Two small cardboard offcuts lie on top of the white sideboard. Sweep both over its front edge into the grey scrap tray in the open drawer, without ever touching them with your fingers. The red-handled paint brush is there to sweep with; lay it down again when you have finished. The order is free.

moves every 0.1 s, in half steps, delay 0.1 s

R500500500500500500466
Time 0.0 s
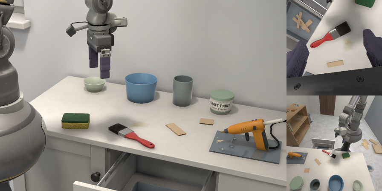C524 R469642611500600500458500591094e423517584

R502502498500496500500
R506506497500492498500
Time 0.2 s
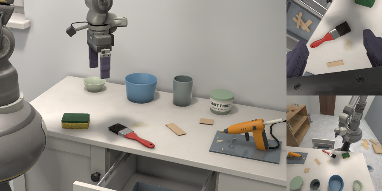C524 R469642611500600500458500591088e423517584

R515514495503482494500
R523522492505472492500
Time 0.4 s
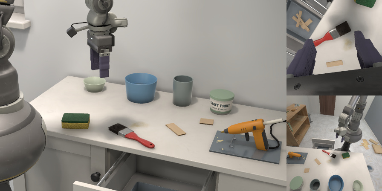C524 R470643610501600500454500589060e424518584

R531530491507464491500
R535532490507458491500
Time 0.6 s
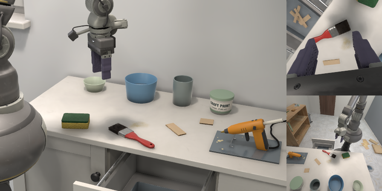C524 R472645610503600502446500584060e426518584

R537534490507456489500
R537534488509456489500
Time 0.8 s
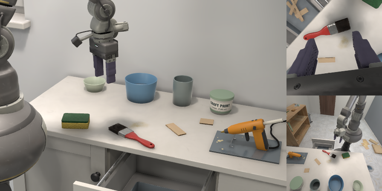C524 R475648609506600505435500576060e430520583

R537536488511456491500
R537534488511456491500
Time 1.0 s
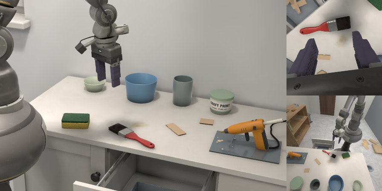C524 R478651608508599509426500567060e434521582

R537534490511454491500
R535534492511454491500
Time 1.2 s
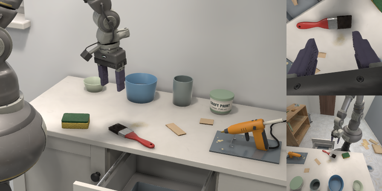C524 R481654607509599513418500557060e440523578

R535536492513454493500
R535536490513456495500
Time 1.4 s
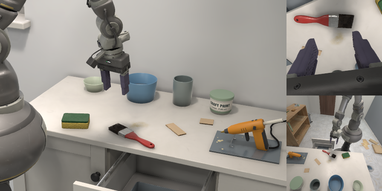C524 R484657606509598517411500545060e445525574

R533534489513456495500
R533534489513456495500
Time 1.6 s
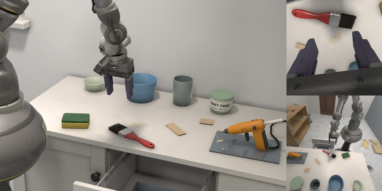C524 R487661605508597521406500533060e451529568

R533534489514456497500
R533534489514456497500
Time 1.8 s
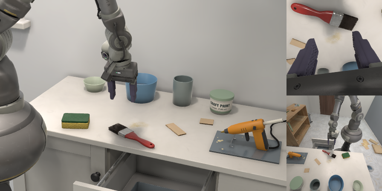C524 R490663605506596526402500521060e457533562

R533534489514456499500
R531534489514454499500
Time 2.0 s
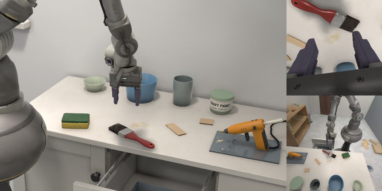C524 R493666604502595530400500508060e462537555

R531534489514454499500
R531534489514456501500
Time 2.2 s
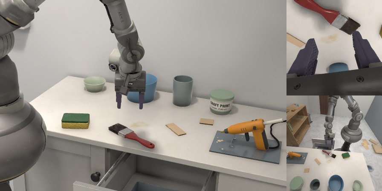C524 R496669603498594534400500494060e466543549

R531536489514456501500
R531536489514456503500
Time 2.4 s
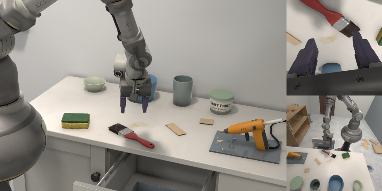C524 R498672602493593537402500481060e470549543

R531540487514456503500
R532542485512456505500
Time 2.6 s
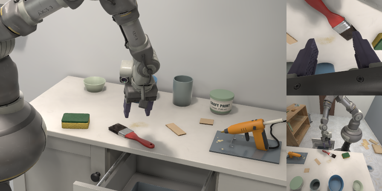C524 R501675601486591540405500468060e473556539

R534546485512456505500
R536552484512456505500
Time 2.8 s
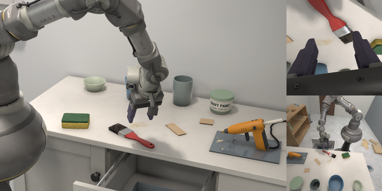C524 R504679600480589540410500456060e476564536

R538556484512456505500
R538562482509458507500
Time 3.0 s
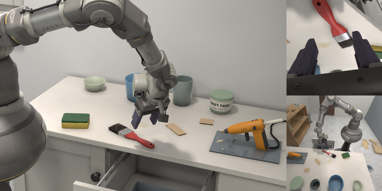C524 R507684598473587541417500445060e480572534

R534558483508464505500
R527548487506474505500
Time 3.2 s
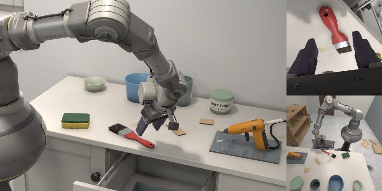C524 R510689597466586539424500435060e482581534

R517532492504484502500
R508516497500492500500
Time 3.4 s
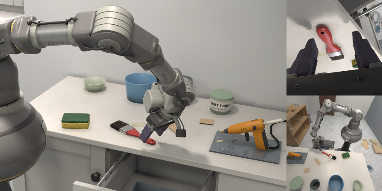C524 R512692596463584538428500431060e484586535

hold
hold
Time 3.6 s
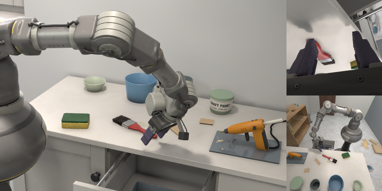C524 R512693596462585538429500429060e484587535

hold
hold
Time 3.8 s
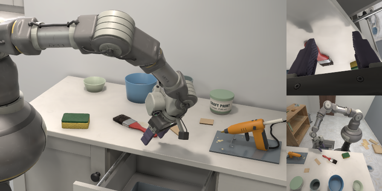C524 R512693596463585537429500429060e484587536

R501500510
R504498524
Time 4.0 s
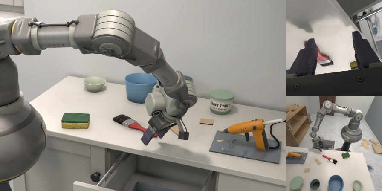C524 R512693596463585537429500430060e484587536

R507500547
R511498565
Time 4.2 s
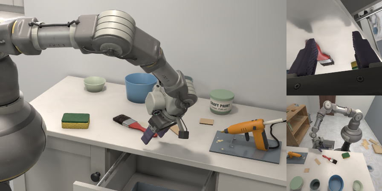C524 R513693599463585537429500430060e485587538

R512500578500498500500
R514500580
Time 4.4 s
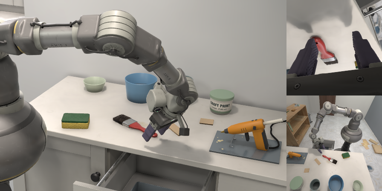C524 R514693605462585537429500429060e486589542

R511500565
R509498549
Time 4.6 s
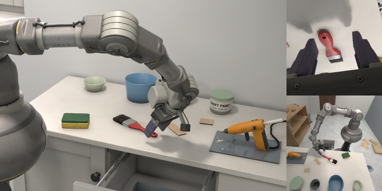C524 R515693612462585537430499429060e487590547

R503498526
hold
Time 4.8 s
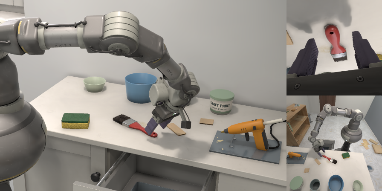C524 R516693615462585537430499429060e488591550

hold
R500500500
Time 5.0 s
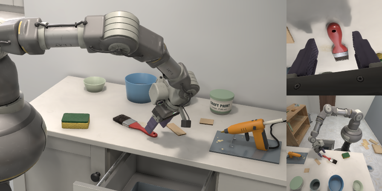C524 R516693615462585537430500429060e488591550

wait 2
R496502504504500502500
R493506505508500505500
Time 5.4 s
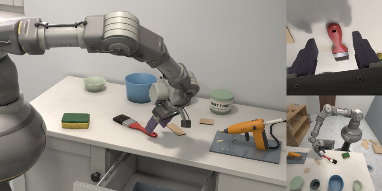C524 R516693615462585537430500429060e488591550

R487512511511500511500
R482516514514500516500
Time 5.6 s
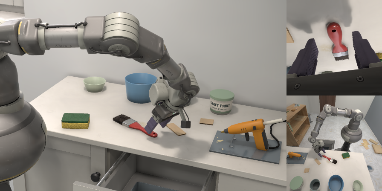C524 R515694616461583539430500429060e488593549

R480518518516498516500
R482520516515500514500
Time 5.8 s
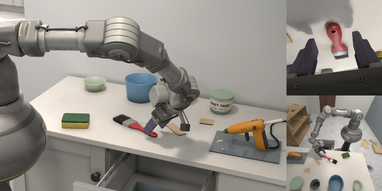C524 R513695617457580542430500429060e488598548

R487520511511500509500
R489520509
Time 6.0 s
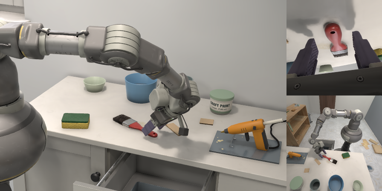C524 R512697618454576546430500429060e488602548

R493514505
hold
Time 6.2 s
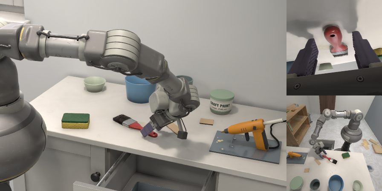C524 R511699619453575547430500429060e488604548

hold
R500500500500500500460
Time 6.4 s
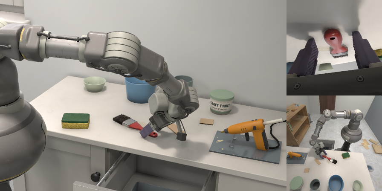C524 R511699619453575547430500429060e488604548

R500500500500500500460
R500500500500500500460
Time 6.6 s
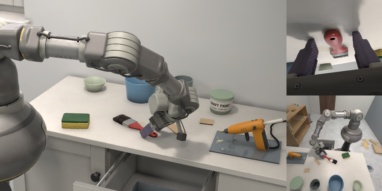C524 R511699619453574547430500429057e488604548

R500500500500500500460
R500500500500500500465
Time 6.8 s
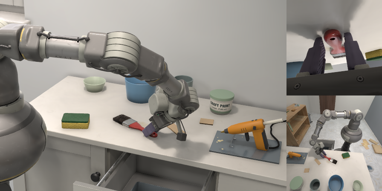C524 R511699619453574547430500429027e488604548

hold
hold
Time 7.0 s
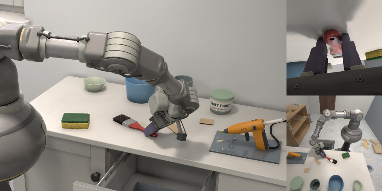C524 R511699619453574547430500429027e488604548

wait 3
R500484500
R502466498498502500500
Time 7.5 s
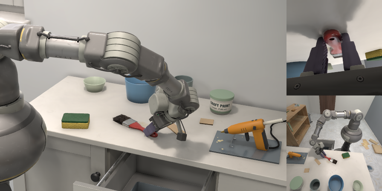C524 R511699619453574547430500429027e488604548

R517448492494510495500
R532440485491522493500
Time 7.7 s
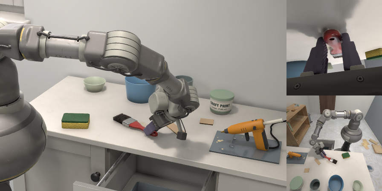C524 R512697619453575547429500429027e488600547

R548444479485532488500
R555452477483536486500
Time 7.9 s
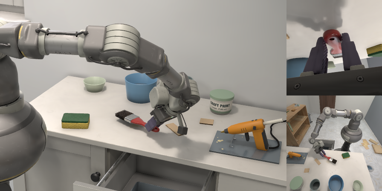C524 R514692618458578547425500434027e487594546

R556460482481538486500
R556464486479540488500
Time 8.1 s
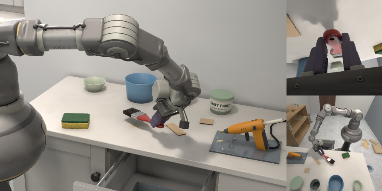C524 R519688616467582547418500443027e486587545

R555466490479540488500
R555464494477540490500
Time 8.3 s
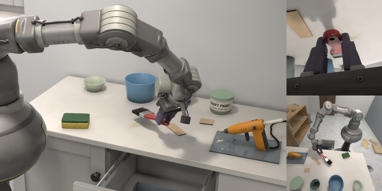C524 R524685615475585546412500453027e486582547

R552466499477540490500
R552466503477540492500
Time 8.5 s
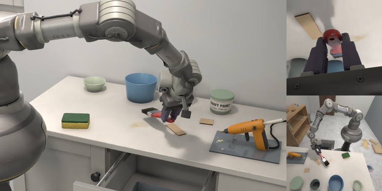C524 R529682614483589542407500464027e485577550

R550468507477538494500
R549470511478536496500
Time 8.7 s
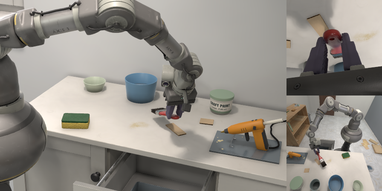C524 R533679614490592538403500475027e484573555

R539474510482530496500
R529480509488522497500
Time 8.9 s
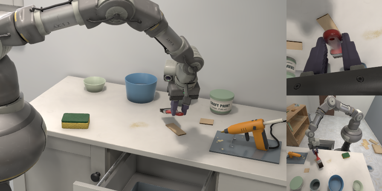C524 R537677615494594532401499485027e483570561

R516488506492512497500
R508494503
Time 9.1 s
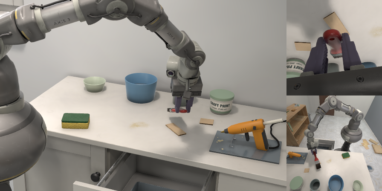C524 R539675616497596529400500491027e483569563

hold
hold
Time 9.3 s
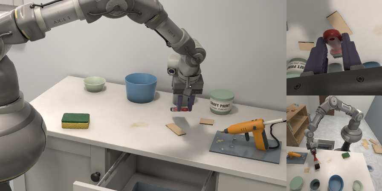C524 R540675616498596528400500493027e483569564

hold
R504498502498504500500
R512494505496510500500
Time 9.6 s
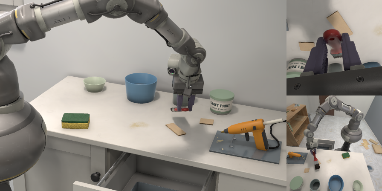C524 R540675616498596528400500493027e483569564

R523490510490518499500
R535486514486524499500
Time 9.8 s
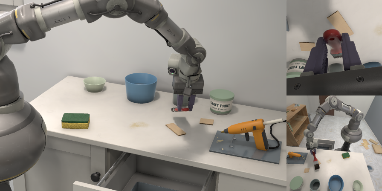C524 R541675617499596527400500496027e483569566

R544484519484530500500
R552482523482534500500
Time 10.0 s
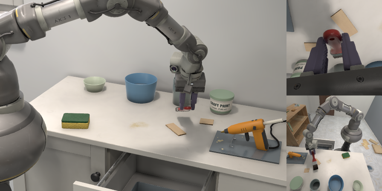C524 R544674618501597523400500503027e482570571

R555482528480536502500
R555482530480534502500
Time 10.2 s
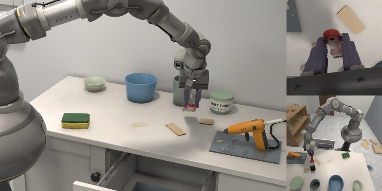C524 R549672620502598518401499513027e483573577

R549494529482530502500
R540508524486524503500
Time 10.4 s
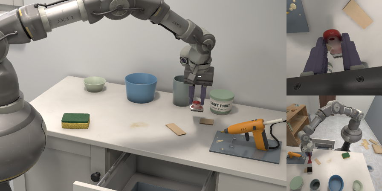C524 R553671623502599511403499523027e483579584

R526524517490514501500
R513530507494508501500
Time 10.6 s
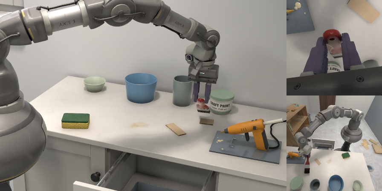C524 R557672625502600507405500530027e483586588

R499522490494504501500
R489506473494504501500
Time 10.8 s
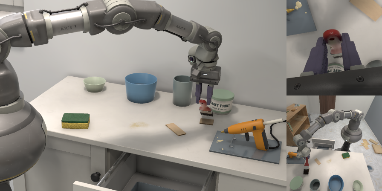C524 R558674625501600505405500532027e483590589

R478494460492508501500
R469490451490512503500
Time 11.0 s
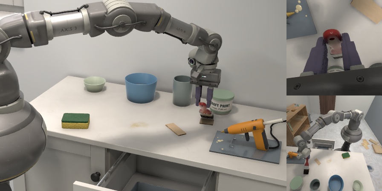C524 R557675623501600503405500533027e483586588

R462492444492518503500
R454494437494520503500
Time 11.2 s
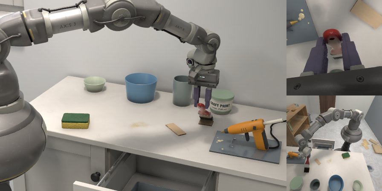C524 R554674619501600500407501536027e483581586

R447496432498522504500
R443496430498522502500
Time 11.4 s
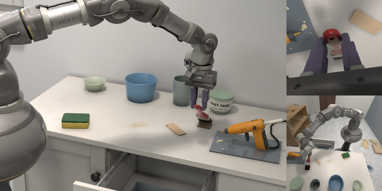C524 R550674614500600499409501542027e481574584

R441498430500522502500
R439498431500522500500
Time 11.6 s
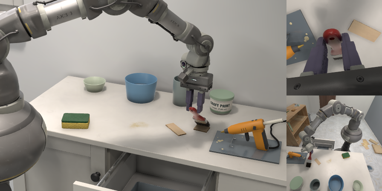C524 R546674608500600498412501548027e480568581

R437500431500520502500
R437500431500518502500
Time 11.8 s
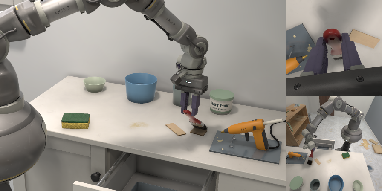C524 R541674602500600499415501553027e478562578

R436500433500516502500
R436498433500514500500
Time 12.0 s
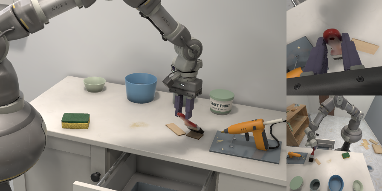C524 R535674596499600499418500558027e476558575

R436498435500512500500
R436498433500510500500
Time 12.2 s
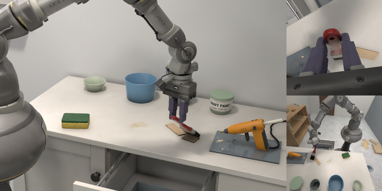C524 R530674590499600499421500561027e474553572

R436500433500508502500
R436500433500506502500
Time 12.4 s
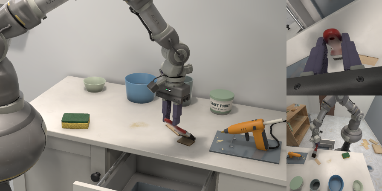C524 R525674585500600499423500563027e472550569

R438500435500504502500
R444498438
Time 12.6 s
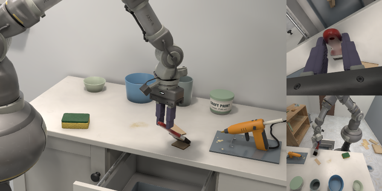C524 R519674579499600499424500565027e470547566

R448498442
R455498447
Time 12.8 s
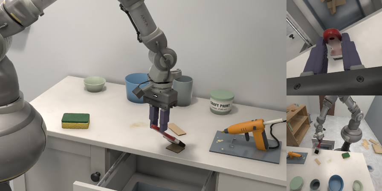C524 R515674574499600499424500565027e469545563

R457500451
R459500452
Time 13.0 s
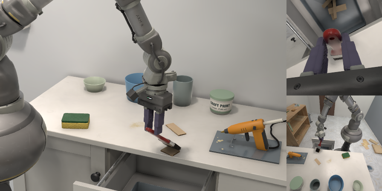C524 R511674569499600499424500565027e467543561

R457500451
R457498449
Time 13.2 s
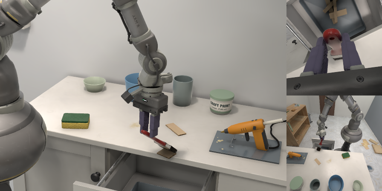C524 R507674565499600499424500565027e466542559

R460498454
R466496460
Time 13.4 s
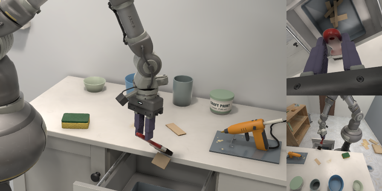C524 R504674561499600499424500565027e465540556

R477486473
R489470489
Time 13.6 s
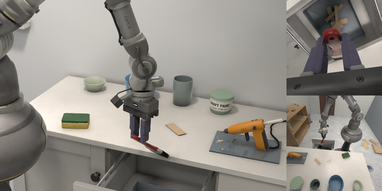C524 R501674558499600499424500565027e464539554

R502452516
R516444544498502500500
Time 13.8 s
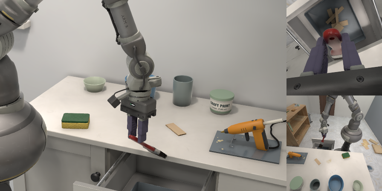C524 R500671557499600499424500565027e461537554

R527456575498504500500
R534478598
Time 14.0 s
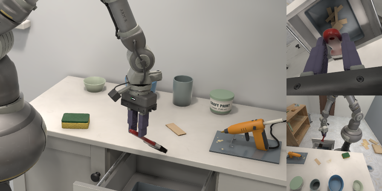C524 R502666561499600498424500565027e459535558

R539496613500504500500
R542500617502504500500
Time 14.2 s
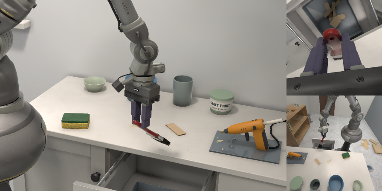C524 R504665569499600498425500566027e460536563

R542500619502504500500
R540500619502504498500
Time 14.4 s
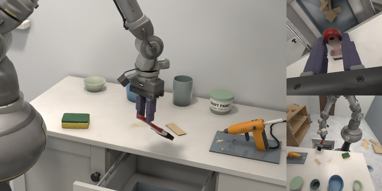C524 R508665579498600498426500567027e462538569

R540500619500504498500
R540500617500506498500
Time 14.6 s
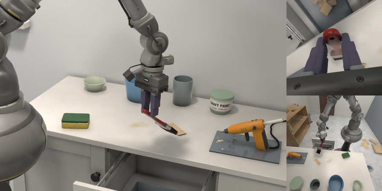C524 R511665589498600498427500568027e464540574

R539500611
R536500602502504500500
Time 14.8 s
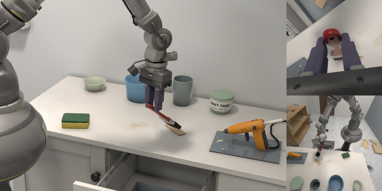C524 R515665599498600498428500570027e465543580

R528500581
R520498560502502498500
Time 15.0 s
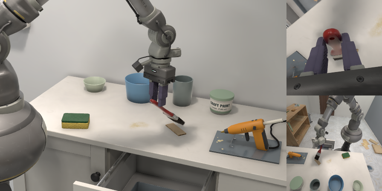C524 R518665608498600498429500570027e466546584

R511500533
hold
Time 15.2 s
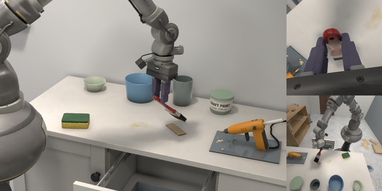C524 R520665612498600498429500571027e466548586

hold
hold
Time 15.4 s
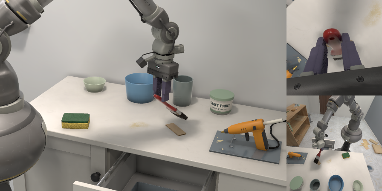C524 R520665614499600499429500571027e466548586

R502506502
R503516506498500502500
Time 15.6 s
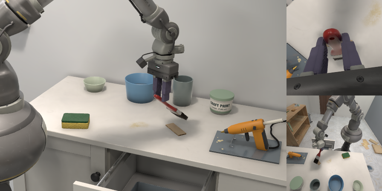C524 R520665614499600499429500571027e467548586

R505528511
R505536513496500504500
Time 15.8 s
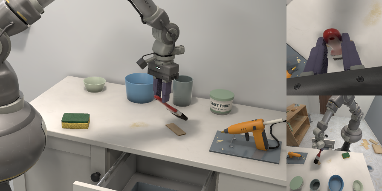C524 R520668614498600498429500571027e468550587

R505534513
R501530508498500502500
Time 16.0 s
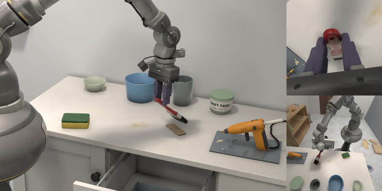C524 R521671615497600497429500571027e469553589

R492518497
R480508482
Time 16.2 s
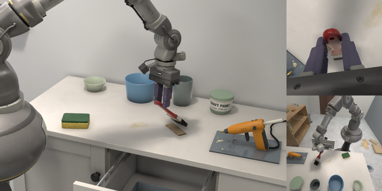C524 R521673616496600496429500571027e470554590

R473502465500494500500
R474500457500486500500
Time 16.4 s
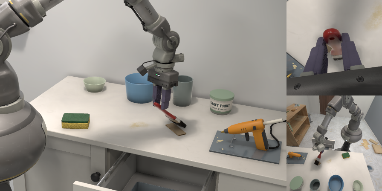C524 R518673614497600496429500570027e469553589

R479500454500480502500
R483500452500476502500
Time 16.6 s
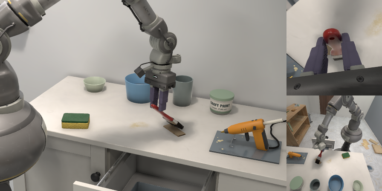C524 R517674610497600496425500566027e469551586

R485500446500474502500
R488500440500470500500
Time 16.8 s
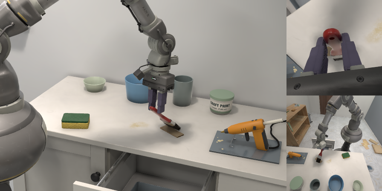C524 R515674605497600496420500560027e469550583

R488500436500468500500
R491500433498468500500
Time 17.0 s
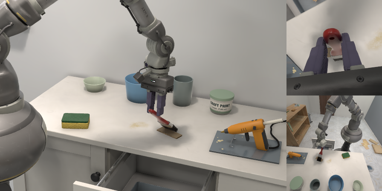C524 R514674600497600496415500553027e469548580

R493500429498468500500
R493500427498468502500
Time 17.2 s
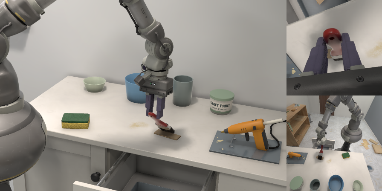C524 R514674594498600495410500545027e469547576

R494500421500468502500
R497498415500468502500
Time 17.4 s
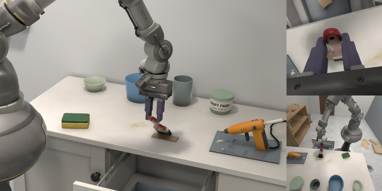C524 R513674588498600495407500536027e469546572

R497500409500470500500
R499500409500472500500
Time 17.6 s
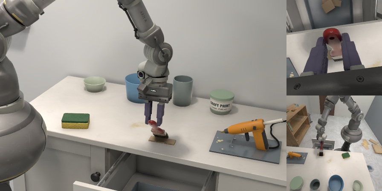C524 R513674581498600495404500527027e469546566

R499500415500478500500
R498500421500482500500
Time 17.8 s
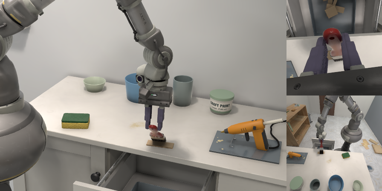C524 R513674573499600495402500519027e469545561

R497500429500488500500
R495500435
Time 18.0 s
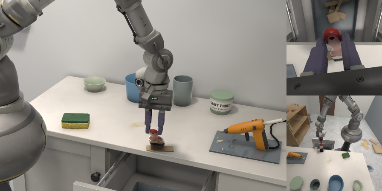C524 R513674567499600495401500515027e469545557

R494498437498496500500
R492498437
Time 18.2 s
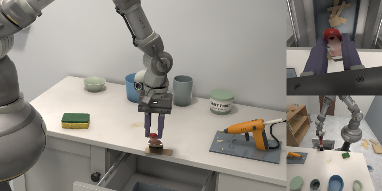C524 R513674562499600495401500514027e468545554

R492498441
R493498449500500500500
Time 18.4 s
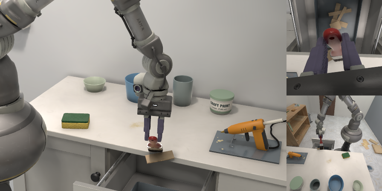C524 R512674556499600494401500513027e468544551

R495484467
R497470488502498500500
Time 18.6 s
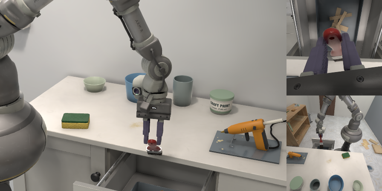C524 R512674553499600495401500513027e467544548

R497458510506492499500
R495458528512484499500
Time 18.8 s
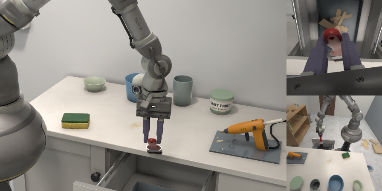C524 R511670553499600495401500512027e465542547

R494478544518476500500
R492502557524468500500
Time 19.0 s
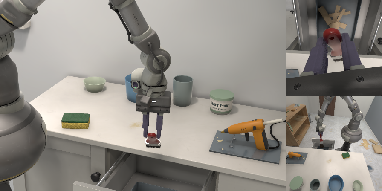C524 R511667556500600500400500506027e463540545

R495522566526464501500
R497530572528464501500
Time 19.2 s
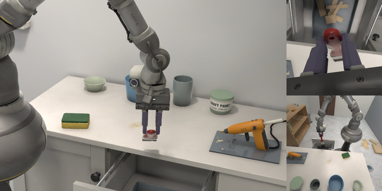C524 R510669561499600507400499496027e463542542

R501530572528466503500
R501528570526468503500
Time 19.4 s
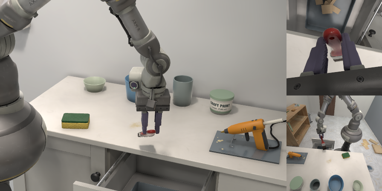C524 R510671567497599514401499485027e466545538

R502522559520474504500
R500516544514482503500
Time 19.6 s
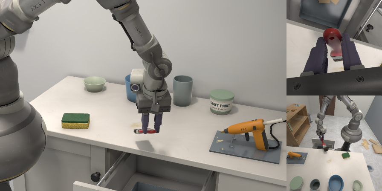C524 R511674573495598521403500476027e468550535

R500508524508490501500
hold
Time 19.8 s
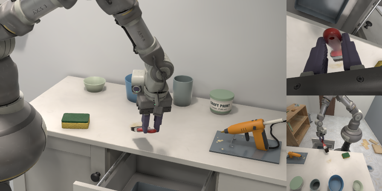C524 R511675576493597523404499473027e469552535

hold
hold
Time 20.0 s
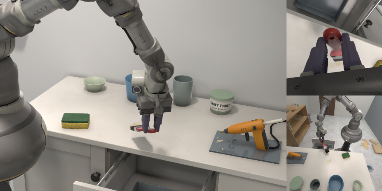C524 R511675576493597524404500472027e469552534

R501504512504496502500
R502508524508490503500
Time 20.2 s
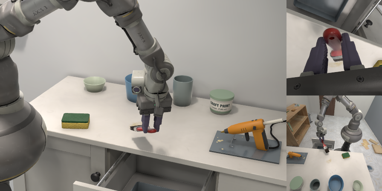C524 R511675576493597524404500472027e469552534

R501516546512482505500
R503522567516474506500
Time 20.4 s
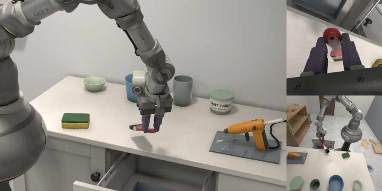C524 R511676579491596526405500468027e471555533

R501528587519468508500
R504532597523464510500
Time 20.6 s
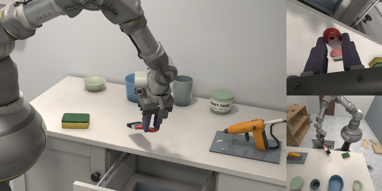C524 R511678586486594530409499459027e474560534

R504534603523464510500
R501534609523464512500
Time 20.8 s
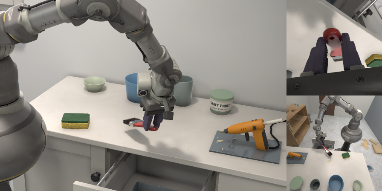C524 R511681594479592534414499449027e478568535

R500534615521464512500
R498534614521464514500
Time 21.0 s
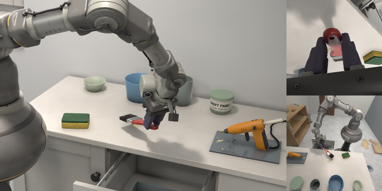C524 R511684604472588537420499441027e482576538

R498542598519470514500
R496550578517478514500
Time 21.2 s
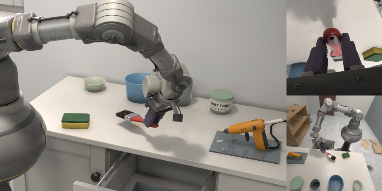C524 R511687613464585539426499432027e486585544

R497558548515488512500
R498560522511494509500
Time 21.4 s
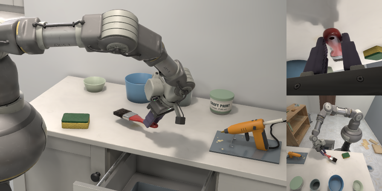C524 R511692618458581540430499429027e487593547

R499550506508498505500
R500536500504500502533
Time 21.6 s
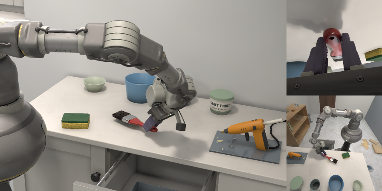C524 R511697619456579542430500428027e488599548

R500520500
hold
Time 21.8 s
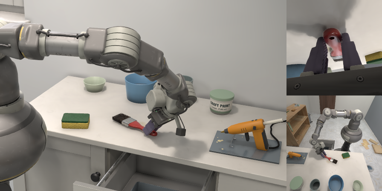C524 R511699619456579543430500428033e488601548

R500502498500500500500
hold
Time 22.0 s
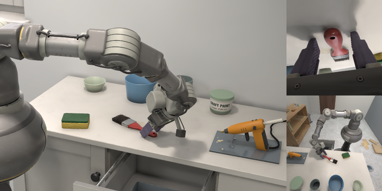C524 R511700619456579543430500428060e488601548

hold
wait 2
R504482496
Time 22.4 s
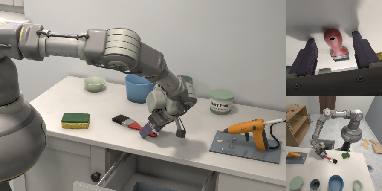C524 R511700619456579543430500428060e488601548

R509462493496500496534
R518430484491500491500
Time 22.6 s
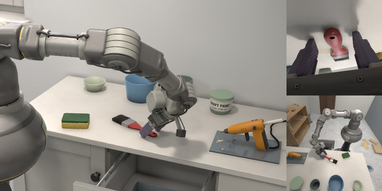C524 R511698619456579543430500428060e488600548

R525406474484500484500
R532390467478500478500
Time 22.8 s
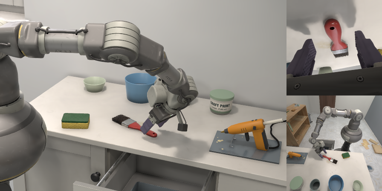C524 R513690617460582540430500428090e487592547

R534388465474500475500
R529406469478500478500
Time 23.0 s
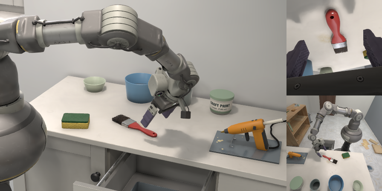C524 R516681614466588534430500428094e485580548

R524430478482500484500
R513462487489500491500
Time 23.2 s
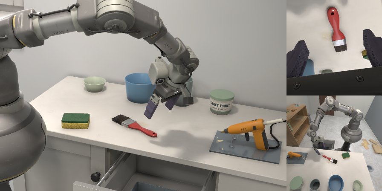C524 R519674612471592528430500429094e483572549

R507482495
hold
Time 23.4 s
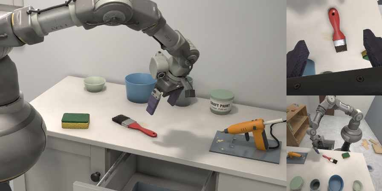C524 R519672611473593526430500429094e482570549

hold
hold
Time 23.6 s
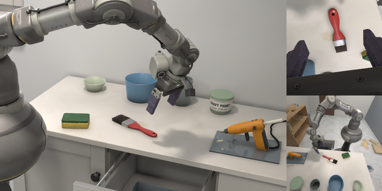C524 R520672611473593526430500428094e482570550

hold
hold
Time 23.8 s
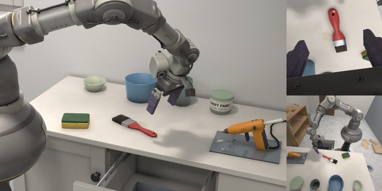C524 R519672611473593526430500428094e482570550

hold
hold
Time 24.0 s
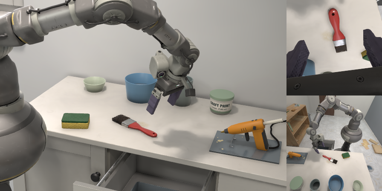C524 R519672611473593526430500428094e482570550

hold
hold
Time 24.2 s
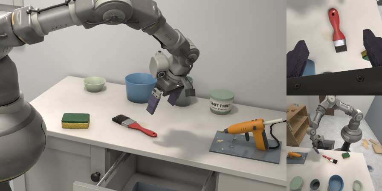C524 R519672611473593526430500428094e482570550

hold
hold
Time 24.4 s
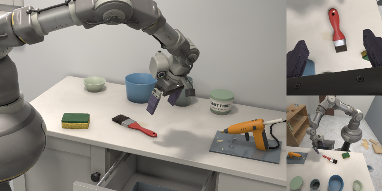C524 R519672611473593526430500428094e482570550

done
